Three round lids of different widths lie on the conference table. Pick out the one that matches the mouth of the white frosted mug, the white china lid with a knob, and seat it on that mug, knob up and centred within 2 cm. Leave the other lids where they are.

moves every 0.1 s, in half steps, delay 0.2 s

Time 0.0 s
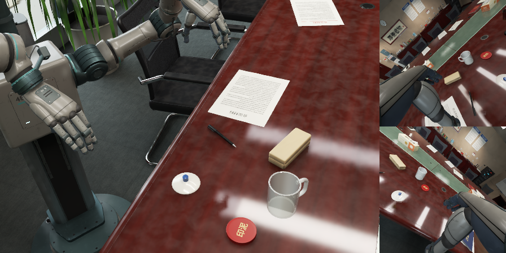C541 R426643412500600500588501452093t515490622i521603619m504605623r487605619l472601598e319613427 L502635494501600500413501549093t515510622i521397619m504395623r487394619l472398598e470652564

hold
Lm500501500
Li498500500m500515501r500508502l500502501
Li496500500m500539494r500536501l501519507
Li495500500m501557477r501558485l504543503
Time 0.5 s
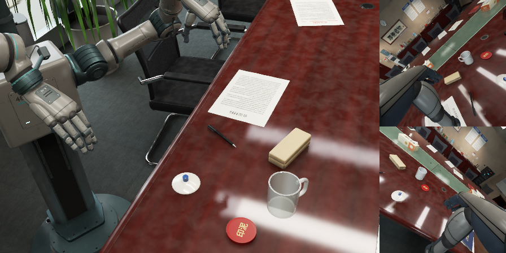C541 R426643412500600500588501452093t515490622i521603619m504605623r487605619l472601598e319613427 L502635494501600500413501549093t515510622i521397619m504396623r487395619l472399598e470652564

Lm502550466r503560464l508560482
Lm502529471r504538462l509548467
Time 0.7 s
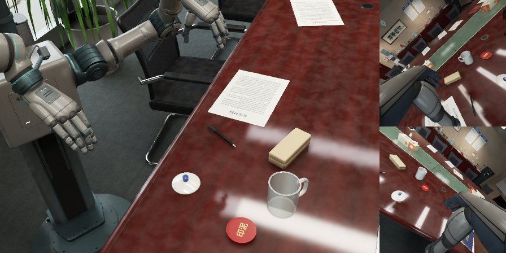C541 R426643412500600500588501452093t515490622i521603619m504605623r487605619l472601598e319613427 L502635494501600499413501549085t515510622i518397619m504423621r487418622l472410603e470652564

Lr503515473l506525471
Lm501503494r501502490l503506487
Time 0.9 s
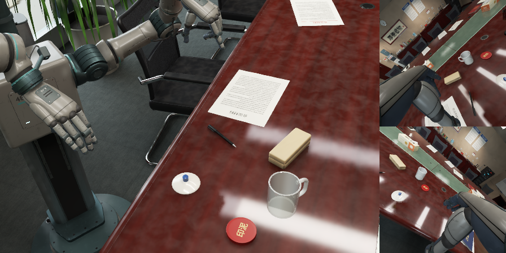C541 R426643412500600500588501452093t515490622i521603619m504605623r487605619l472601598e319613427 L502635494501600499413501549068t515510622i516397619m505458598r490460598l477453595e470652564

Lt500499500i500501500r500501495l502502494
L499508494t500488500i499511503r500501497
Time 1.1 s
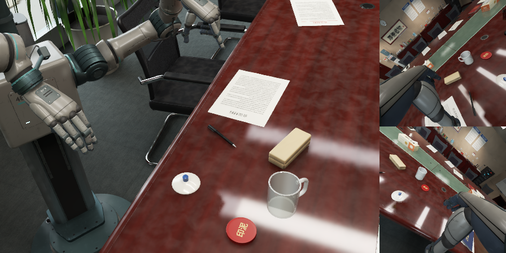C541 R426643412500600500588501452093t515490622i521603619m504605623r487605619l472601598e319613427 L502635494501600499413501549065t515510622i516397619m506463589r491468582l481467575e470652564

L495520484498498501500t500488500i499510503
L491536473496496500500t500489500r500501498
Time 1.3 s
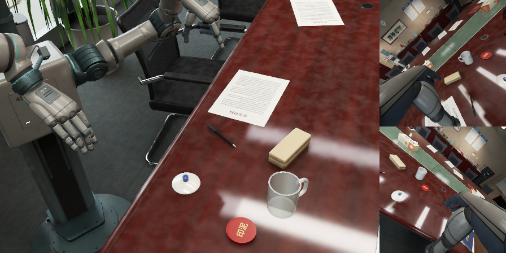C541 R426643412500600500588501452093t515490622i521603619m504605623r487605619l472601598e319613427 L502635494501600499413501549064t515509622i516398619m507463588r491468580l481467572e470652564

L488546463494496501500t500488500i500510502
L484560452490494503500t500489500i500511502
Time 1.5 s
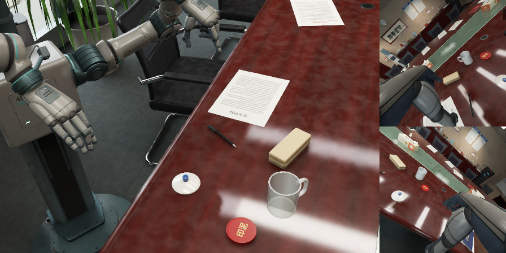C541 R426643412500600500588501452093t515490622i521603619m504605623r487605619l472601598e319613427 L501638492500600498412501548050t515499622i515406621m507463587r491468579l482468571e470653564

L482570441488490503500t500491500i500512501
L479576436485490502500t500494500i500511501
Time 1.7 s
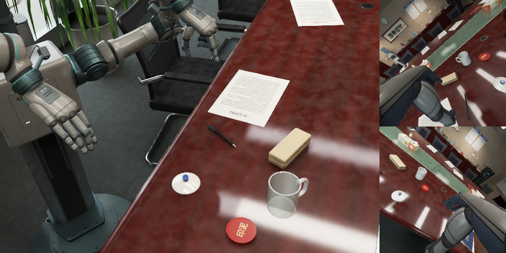C541 R426643412500600500588501452093t515490622i521603619m504605623r487605619l472601598e319613427 L499643487500600496411502546041t515493622i515411622m507463587r491469579l482468571e470655565

L479576436483488503500t500495500i500504500
L480576438482488506500t500496500i500503500
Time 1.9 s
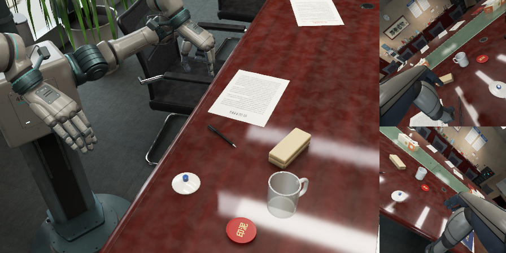C541 R426643412500600500588501452093t515490622i521603619m504605623r487605619l472601598e319613427 L497651480499600491409503542032t515488622i515419623m507463587r491469578l482468571e470657565

L479576436482488506500t500495500i500499500
L480576438481488504500t500500499
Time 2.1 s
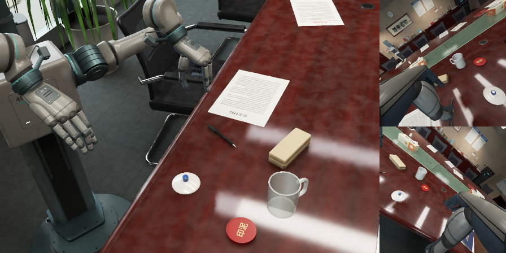C541 R426643412500600500588501452093t515490622i521603619m504605623r487605619l472601598e319613427 L495660473498599485408504538027t515484622i515422623m507463587r491469578l482468571e471659565

L478578439481488504500t500499500i500499500
L479578440483488503500t500499500i500499500
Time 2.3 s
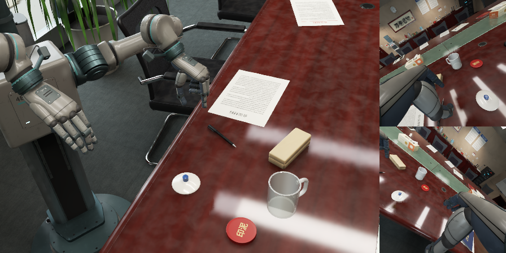C541 R426643412500600500588501452093t515490622i521603619m504605623r487605619l472601598e319613427 L492668466497598478406504534024t515482622i515422623m507463587r491469578l482468571e471660565

L482580441485488502500
L484578444488490503500
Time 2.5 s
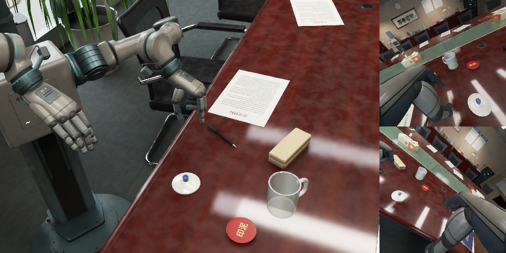C541 R426643412500600500588501452093t515490622i521603619m504605623r487605619l472601598e319613427 L490677459496596472404505529025t515482622i515421623m507463587r491469578l482468571e472661564

L486572452489494502500i500499500
L490562462493496500500i500497500e511500475
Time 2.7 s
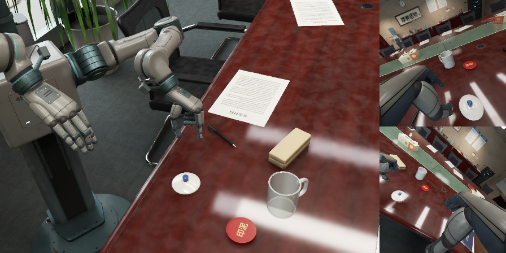C541 R426643412500600500588501452093t515490622i521603619m504605623r487605619l472601598e319613427 L487686452496594467403505525024t515481622i515421623m507463587r491469578l482468571e473660562

L492554470t501491498i501505500m500501498r500500498l501500499
L494544478t500499500i500501500m500500499r500500499l500499500
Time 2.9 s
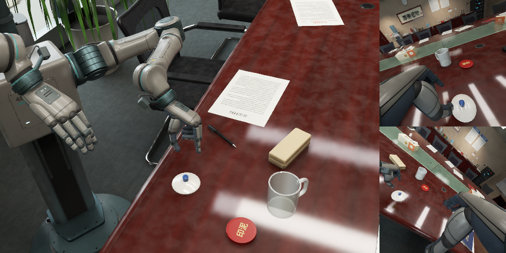C541 R426643412500600500588501452093t515490622i521603619m504605623r487605619l472601598e319613427 L486693447496593463403505523024t515481622i515420623m507463587r491469578l482468571e474659559

L497530488t500501500
L499518494i499500500
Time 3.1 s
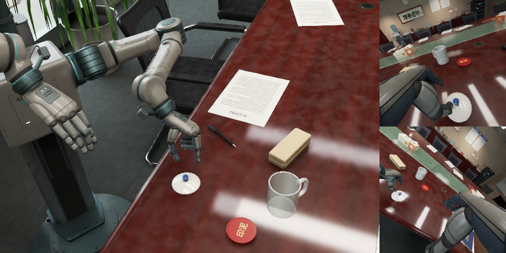C541 R426643412500600500588501452093t515490622i521603619m504605623r487605619l472601598e319613427 L485699444497593463403505522019t516477621i516422623m507464587r491469578l482468570e475659555

Ll501500501
Li500500499
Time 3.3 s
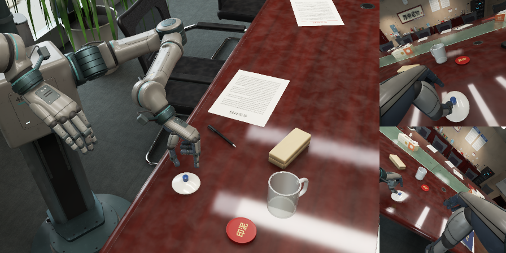C541 R426643412500600500588501452093t515490622i521603619m504605623r487605619l472601598e319613427 L484702443497593463403506522022t515479622i515421623m507463586r491469578l481467570e475658553

Li500498500
hold
hold
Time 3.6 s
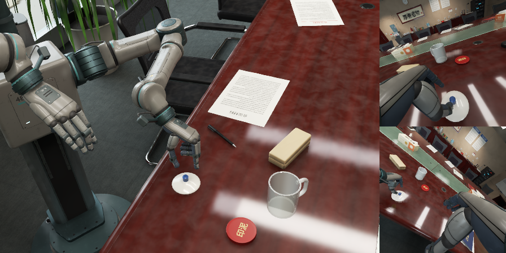C541 R426643412500600500588501452093t515490622i521603619m504605623r487605619l472601598e319613427 L484702443497593463403506522023t515480622i515421623m507463586r491469578l482468570e475658553

L501506497t501490498i501505500m500501499r500500499l501500499
L499516494t502480495i502516499m500502496r500501496l501501497
L497526490t500498501i500504500m500500501r500501500l500500501
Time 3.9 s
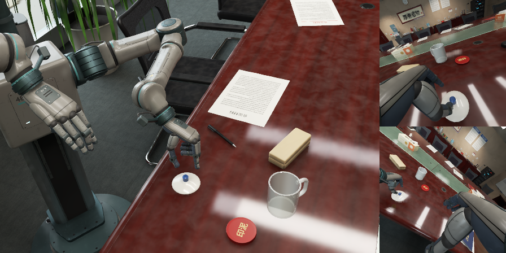C541 R426643412500600500588501452093t515490622i521603619m504605623r487605619l472601598e319613427 L484702443497593463403506522023t515480622i515421623m507463586r491469578l482468570e475658553

L497534490498500501500t499505502i499502500r500500501
L499532491l500499502
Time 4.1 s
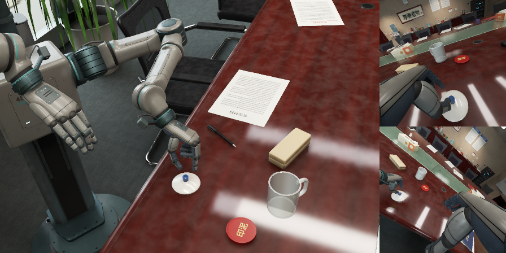C541 R426643412500600500588501452093t515490622i521603619m504605623r487605619l472601598e319613427 L484705442497593463403505522005t517467619i516430623m507465584r491469576l482468569e476658553

L499526494
L497518495
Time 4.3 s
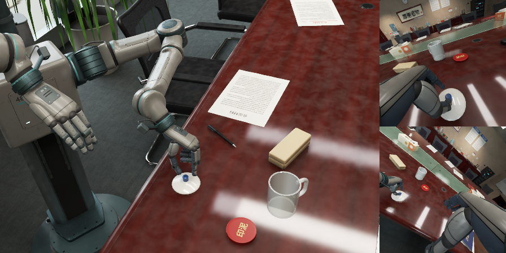C541 R426643412500600500588501452093t515490622i521603619m504605623r487605619l472601598e319613427 L484708441496592462403505522013t515474622i515428623m507464587r491469578l481468570e476658551

L499508498
L500504500
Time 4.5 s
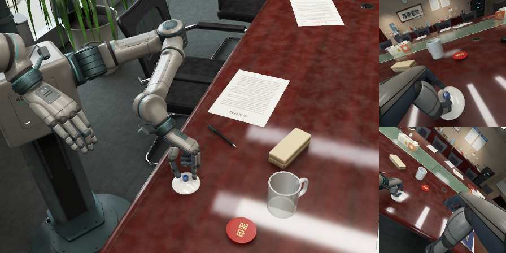C541 R426643412500600500588501452093t515490622i521603619m504605623r487605619l472601598e319613427 L484711440496592462403505522015t515476622i515429623m507464587r491469578l481468570e476658550

hold
hold
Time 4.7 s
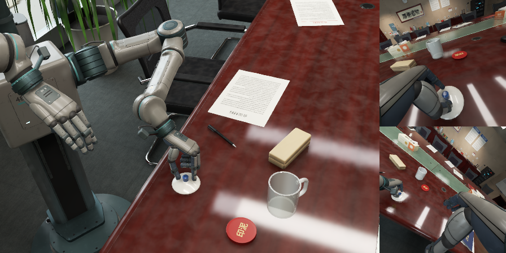C541 R426643412500600500588501452093t515490622i521603619m504605623r487605619l472601598e319613427 L484712440496592462403505522015t515476622i515429623m507464587r491469578l481468570e476658550

hold
Lt500488500i501509499
hold
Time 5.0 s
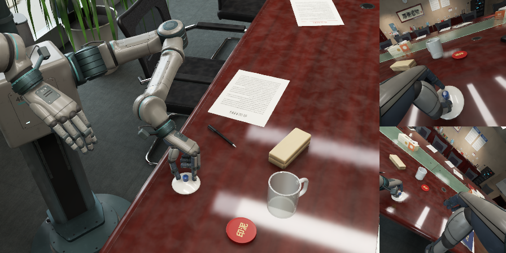C541 R426643412500600500588501452093t515490622i521603619m504605623r487605619l472601598e319613427 L484712440496592462403505522015t515476622i515429623m507464587r491469578l481468570e476658550

Lt500495500
Lt500502500i500501500
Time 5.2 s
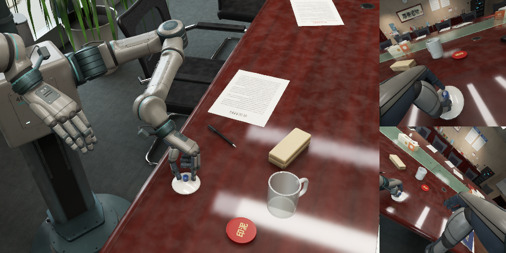C541 R426643412500600500588501452093t515490622i521603619m504605623r487605619l472601598e319613427 L484712440496592462403505522007t515470622i516433623m507464587r491469578l481468570e476658550

Lt500497499m500500499r500500499
Lt501491497i501504499m500501497r500501497l501500498
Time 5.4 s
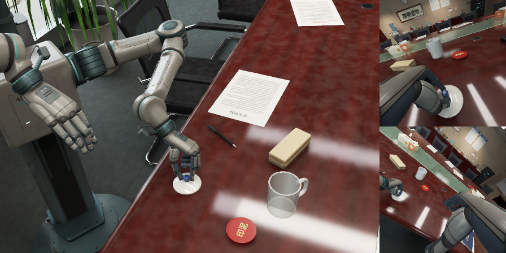C541 R426643412500600500588501452093t515490622i521603619m504605623r487605619l472601598e319613427 L484712440496592462403505522003t515468622i516436622m507464587r491469578l481468570e476658550

Lt501485495i501511497m500502496r500501496l502501496
Lt501488496m500502496r500501496
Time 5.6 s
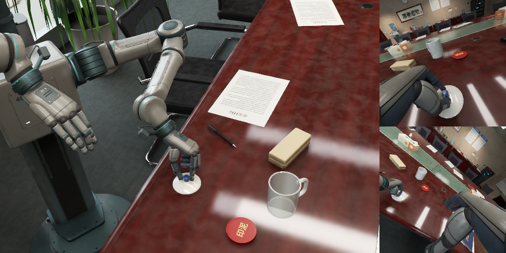C541 R426643412500600500588501452093t515490622i521603619m504605623r487605619l472601598e319613427 L484712440496592462403505522003t515467622i516436622m507464587r491469578l481468570e476658550

L500494500m500502496r500501496l502500496
L500482500m500502496r500501496l502501496
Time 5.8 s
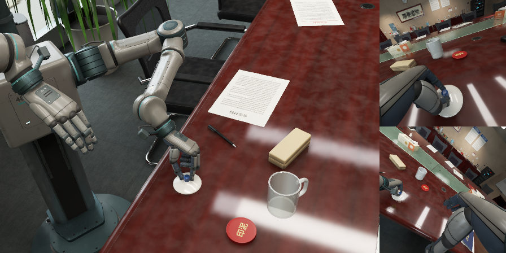C541 R426643412500600500588501452093t515490622i521603619m504605623r487605619l472601598e319613427 L484712440496592462403505522000t515465621i516437622m507465584r492469576l482468568e476658550

L503468498m500501496r500501496l501501496
L507452496m500501496r500501496l501501496
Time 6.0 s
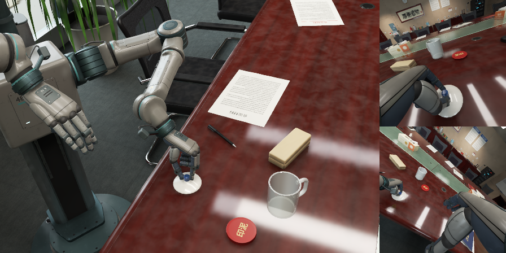C541 R426643412500600500588501452093t515490622i521603619m504605623r487605619l472601598e319613427 L484711440496592462403505522000t515465622i516437622m507466582r492470574l483469565e476658550

L511448496m500501496r500501496l501500496
L513458495m500501496r500501496
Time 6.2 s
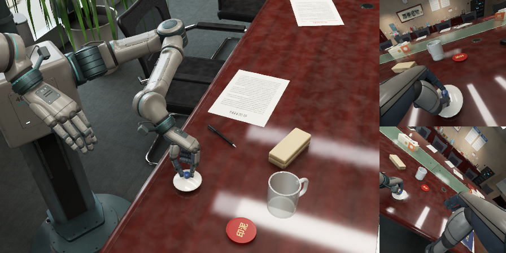C541 R426643412500600500588501452093t515490622i521603619m504605623r487605619l472601598e319613427 L484707439496592462403505522000t515465622i516437622m507467579r492471572l483470562e476658550

L511474496m500501496r500501496l500500498
Lm500501496r500500496l500500498
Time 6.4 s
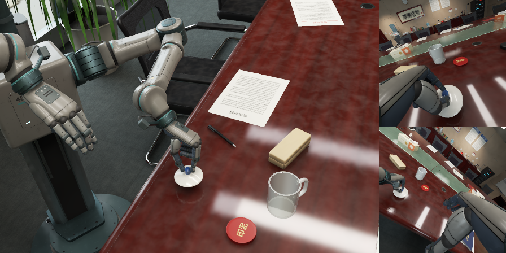C541 R426643412500600500588501452093t515490622i521603619m504605623r487605619l472601598e319613427 L485701439496592462403505522000t515465622i516437622m507467577r492471569l484470560e476656550

hold
L500500500m500500497r500500497l500499499
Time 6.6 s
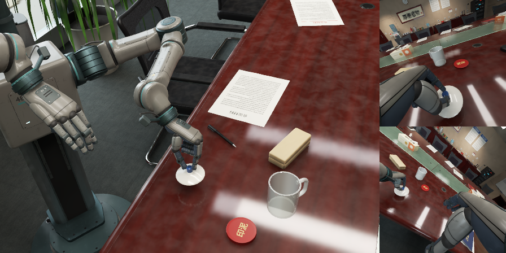C541 R426643412500600500588501452093t515490622i521603619m504605623r487605619l472601598e319613427 L487699438496592462403505522000t515465622i516437622m507468574r492472568l484470558e476655550

hold
L506492499
L516480495m500500498r500499498
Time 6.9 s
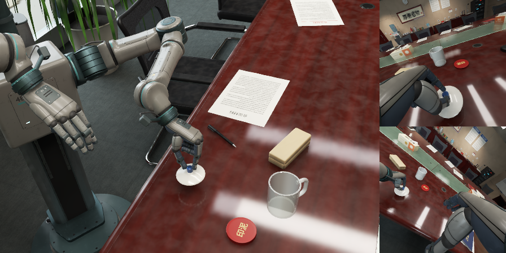C541 R426643412500600500588501452093t515490622i521603619m504605623r487605619l472601598e319613427 L487699438496592462403505522000t515465622i516437622m507468572r492472566l483469557e476655550

L529468490500498500500
L542458485500496500500
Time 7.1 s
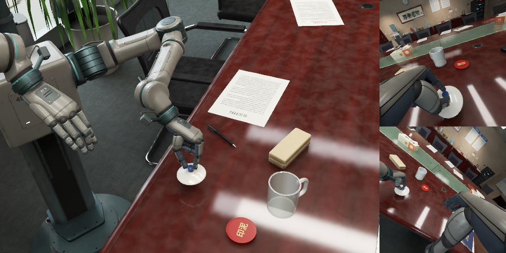C541 R426643412500600500588501452093t515490622i521603619m504605623r487605619l472601598e319613427 L488698438496592462403505522000t515465622i516437622m507468571r492472565l483469556e476655550

L555450480500496500500
L567444475500496500500e503482468
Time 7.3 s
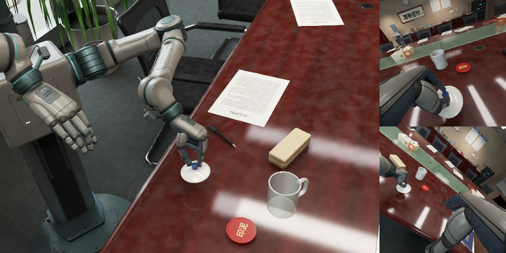C541 R426643412500600500588501452093t515490622i521603619m504605623r487605619l472601598e319613427 L491694437496592462402505521000t515465622i516437622m507468570r492471564l483469556e476654549

L576444475500494500500e503482461
L579450473500494500500
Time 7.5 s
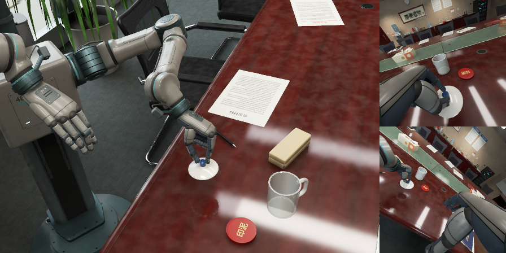C541 R426643412500600500588501452093t515490622i521603619m504605623r487605619l472601598e319613427 L498688434497592462402505520000t515465622i516437622m507468570r492471564l483469556e476652547

L582454471500494500500
L582458471501494497500
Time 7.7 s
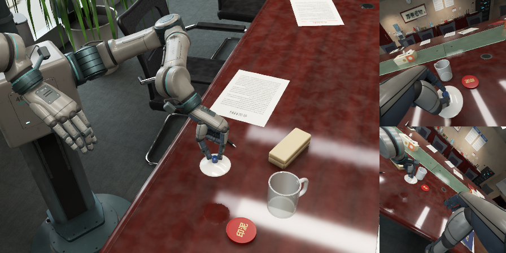C541 R426643412500600500588501452093t515490622i521603619m504605623r487605619l472601598e319613427 L506682431497593462402505518000t515465622i516437622m507468570r492471564l483469556e476650543

L585464472501494497500
L589470470499494498500
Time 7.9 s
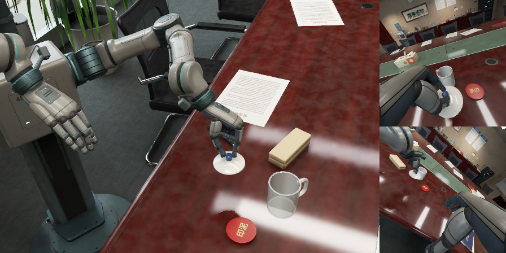C541 R426643412500600500588501452093t515490622i521603619m504605623r487605619l472601598e319613427 L515678427498593463401504516000t515465622i516437622m507468570r492471564l483469556e476647537

L589476470e497498430
L581484472499496498500e494506430
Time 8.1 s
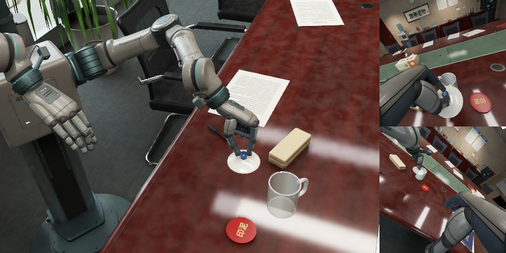C541 R426643412500600500588500452093t515490622i521603619m504605623r487605619l472601598e319613427 L525674424499593463401504514000t515465622i516437622m507468570r492471564l483469556e475645531

L569494476
L558500480
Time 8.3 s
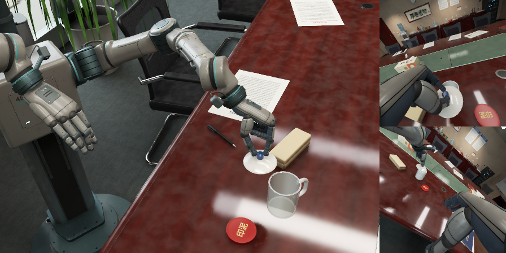C541 R426643412500600500588501452093t515490622i521603619m504605623r487605619l472601598e319613427 L534672420499593463401504513000t515465622i516437622m507468570r492471564l483469556e475644523

L547504485
L532508488
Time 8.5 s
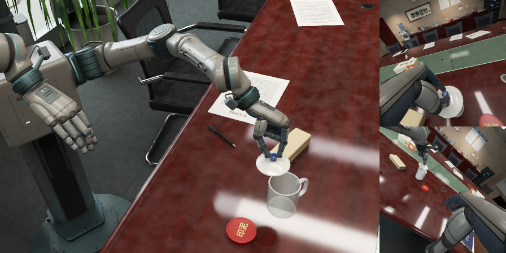C541 R426643412500600500588501452093t515490622i521603619m504605623r487605619l472601598e319613427 L541671417499593463401504512000t515465622i516437622m507468570r492471564l483469556e473645515

L519506493499498498500
hold
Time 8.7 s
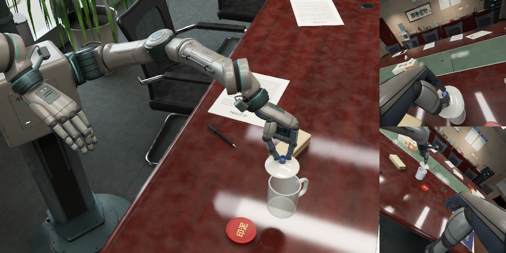C541 R426643412500600500588501452093t515490622i521603619m504605623r487605619l472601598e319613427 L546672416500593463401504512000t515465622i516437622m507468570r492471564l483469556e472646509

hold
hold
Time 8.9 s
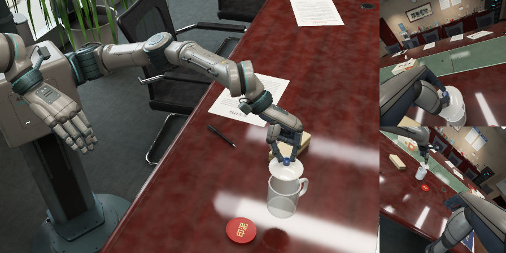C541 R426643412500600500588501452093t515490622i521603619m504605623r487605619l472601598e319613427 L547673415500593462401505511000t515465622i516437622m507468570r492471564l483469556e471647506

L503510498
L504524495
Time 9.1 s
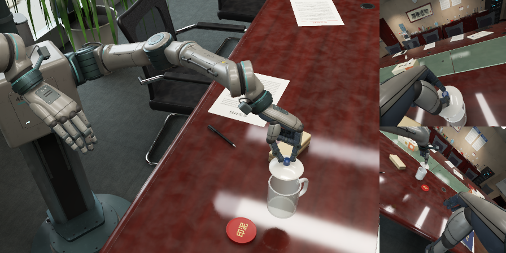C541 R426643412500600500588501452093t515490622i521603619m504605623r487605619l472601598e319613427 L547673415500593462401505511000t515465622i516437622m507468570r492471564l483469556e471647506

L506540494499500503500
L507548496
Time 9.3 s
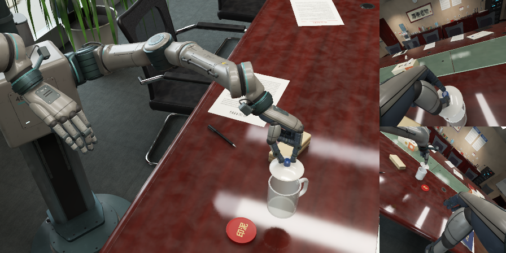C541 R426643412500600500588501452093t515490622i521603619m504605623r487605619l472601598e319613427 L547674415500593462401505511000t515465622i516437622m507468570r492471564l483469556e471647506

L505544497
L502534499
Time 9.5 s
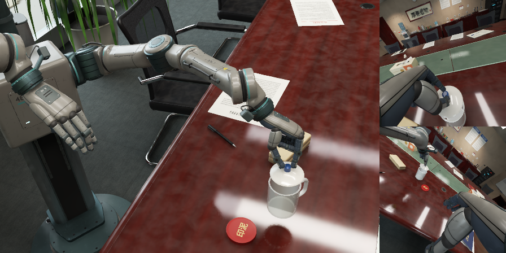C541 R426643412500600500588501452093t515490622i521603619m504605623r487605619l472601598e319613427 L548679414499593462401504511000t515465622i516437622m507468570r492471564l483469556e471649505

L500520500
L499510498
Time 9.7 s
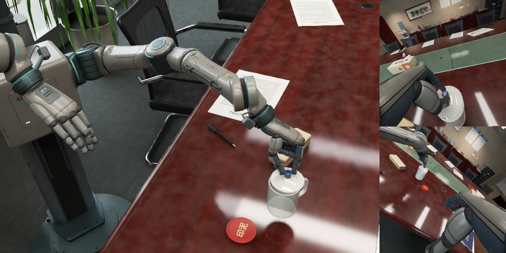C541 R427643412500600500588501452093t515490622i521603619m504605623r487605619l472601598e319613427 L549684414499593462401504511000t515465622i516437622m507468570r492471564l483469556e472650505

hold
hold
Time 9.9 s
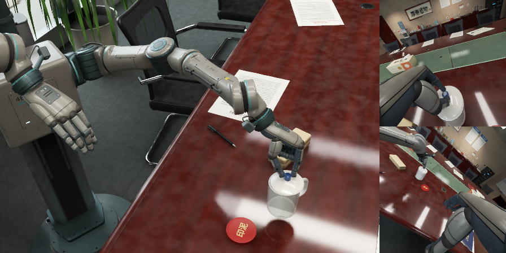C541 R426643412500600500588501452093t515490622i521603619m504605623r487605619l472601598e319613427 L549685414499592462401504511000t515465622i516437622m507468570r492471564l483469556e472651506

L500500500501500502500
hold
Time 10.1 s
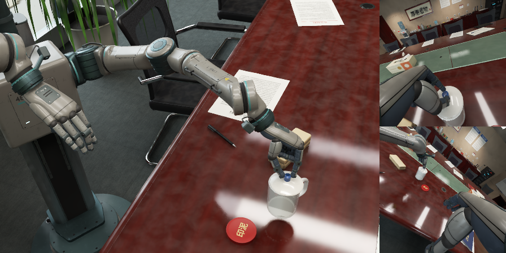C541 R426643412500600500588501452093t515490622i521603619m504605623r487605619l472601598e319613427 L548686414499592462401504511000t515465621i516437622m507468570r492471564l483469556e472651506

hold
Lt502492498i501507499
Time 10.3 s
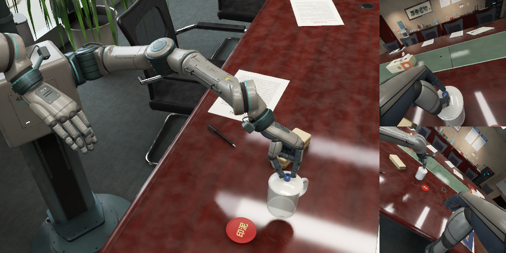C541 R426643412500600500588501452093t515490622i521603619m504605623r487605619l472601598e319613427 L548686414499593462401503511000t515465621i516437622m507468570r492471564l483469556e472651505

Lt500497499i500503499
L500498500t500501500i500499500r500500501
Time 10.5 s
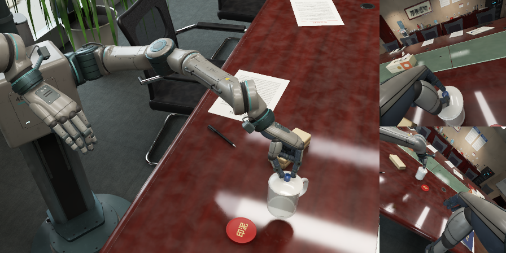C541 R426643412500600500588501452093t515490622i521603619m504605623r487605619l472601598e319613427 L548686414499593462401503511000t515465621i516437622m507468570r492471564l483469556e472651505

L500496500t500504500i500497500r500500501
L498490501t500505500i500495500r500500499
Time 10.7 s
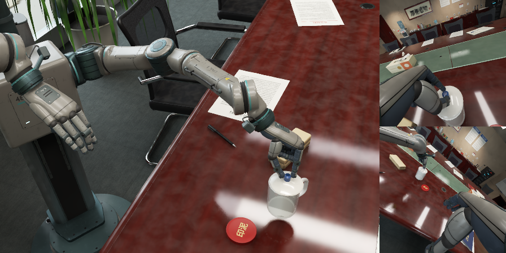C541 R426643412500600500588501452093t515490622i521603619m504605623r487605619l472601598e319613427 L548685414499593462401503511000t515465622i516436622m507468570r492471564l483469556e472651505

L496480505t500515500i500487500m500499507r500500504l500500506
L490464510t500512500i500490500m500499506r500501506l500500508e503490517
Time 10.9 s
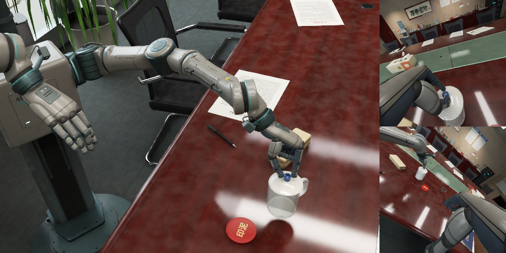C541 R426643412500600500588501452093t515490622i521603619m504605623r487605619l472601598e319613427 L548685414499593462401503511003t515468622i516434623m507468570r492471565l483469557e472651505

L481450515i499495500m499498511r499498509l500501508
L468438525m500498506r499498506l499499507
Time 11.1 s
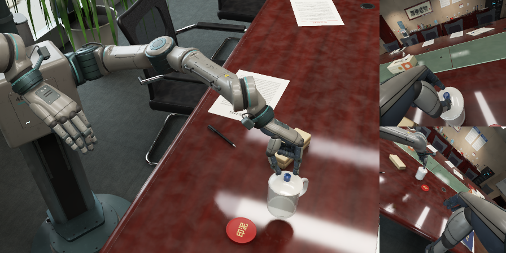C541 R426643412500600501588501452093t515490622i521603619m504605623r487605619l472601598e319613427 L548682414499593462401503511013t515475622i515427623m507468573r492471567l483469559e472650506

L457434534m500499504r499498505
L455440538i501500500m500499503l500498504
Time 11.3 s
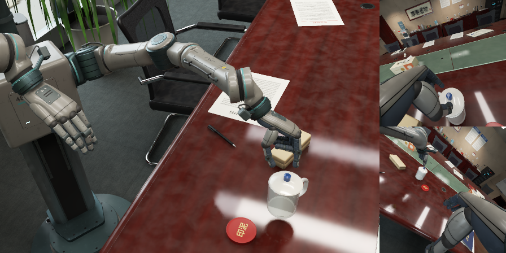C541 R427643412500600501588501452093t515490622i521603619m504605623r487605619l472601598e319613427 L544674417499593462401503511019t515480622i515425623m506466580r492470574l482469565e473647512

L459454533i500499500r500499502
L468468525m500499503
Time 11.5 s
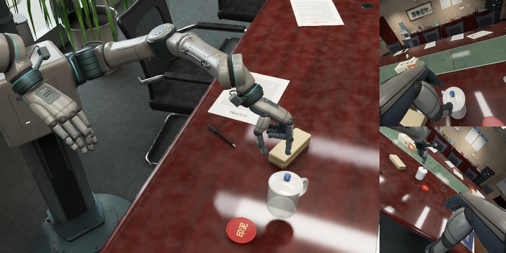C541 R426643412500600501588501452093t515490622i521603619m504605623r487605619l472601598e319613427 L541669420499593462401504511020t515480622i515425623m507466581r491469576l482468567e473645515

L477480516m500499503l500500502e502500524
L486490508m500499503
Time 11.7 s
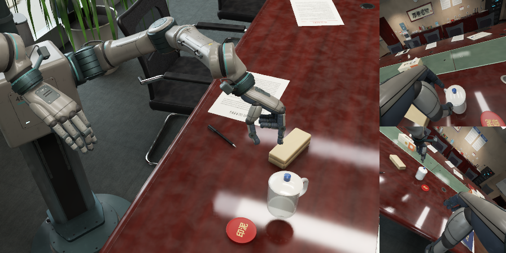C541 R426643412500600501588501452093t515490622i521603619m504605623r487605619l472601598e319613427 L536663425499593462401504511021t515480622i515424623m507465583r491469578l482468569e474642523

Lm499499503
L500500500
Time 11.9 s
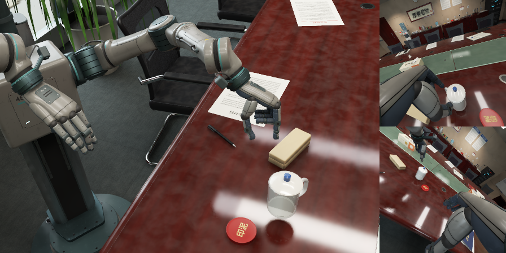C541 R426643412500600501588501452093t515490622i521603619m504605623r487605619l472601598e319613427 L534662426499593462401504511021t515480622i515424623m507465584r491468578l482468570e474642524

Lm500499501
hold
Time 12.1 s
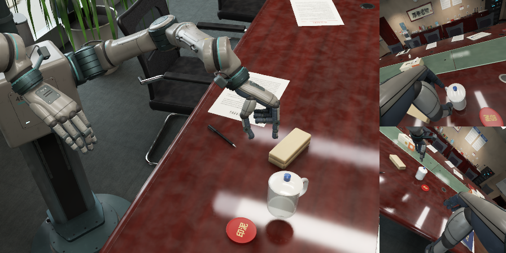C541 R426643412500600500588501452093t515490622i521603619m504605623r487605619l472601598e319613427 L534662426499593462401503511021t515480622i515424623m506464586r491468578l482468570e474642525

hold
hold
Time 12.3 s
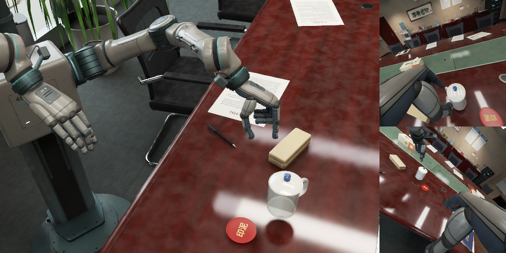C541 R426643412500600500588501452093t515490622i521603619m504605623r487605619l472601598e319613427 L534662426499593462401503511022t515480622i515424623m506464587r491468578l482468570e474642525

hold
hold
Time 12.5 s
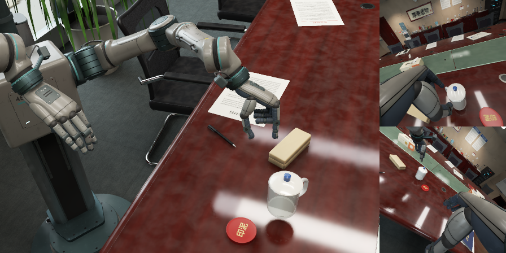C541 R426643412500600500588501452093t515490622i521603619m504605623r487605619l472601598e319613427 L534662426499593462401503511022t515480622i515424623m506464587r491468578l482468570e474642525

hold
hold
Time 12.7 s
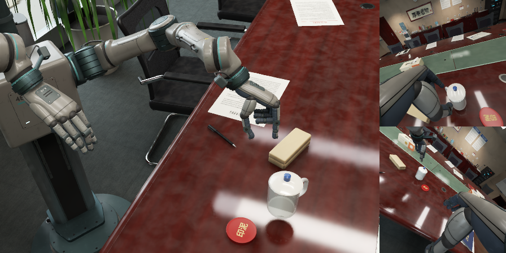C541 R426643412500600500588501452093t515490622i521603619m504605623r487605619l472601598e319613427 L534662426499593462401503511022t515480622i515424623m506464587r491468578l482468570e474642525

done
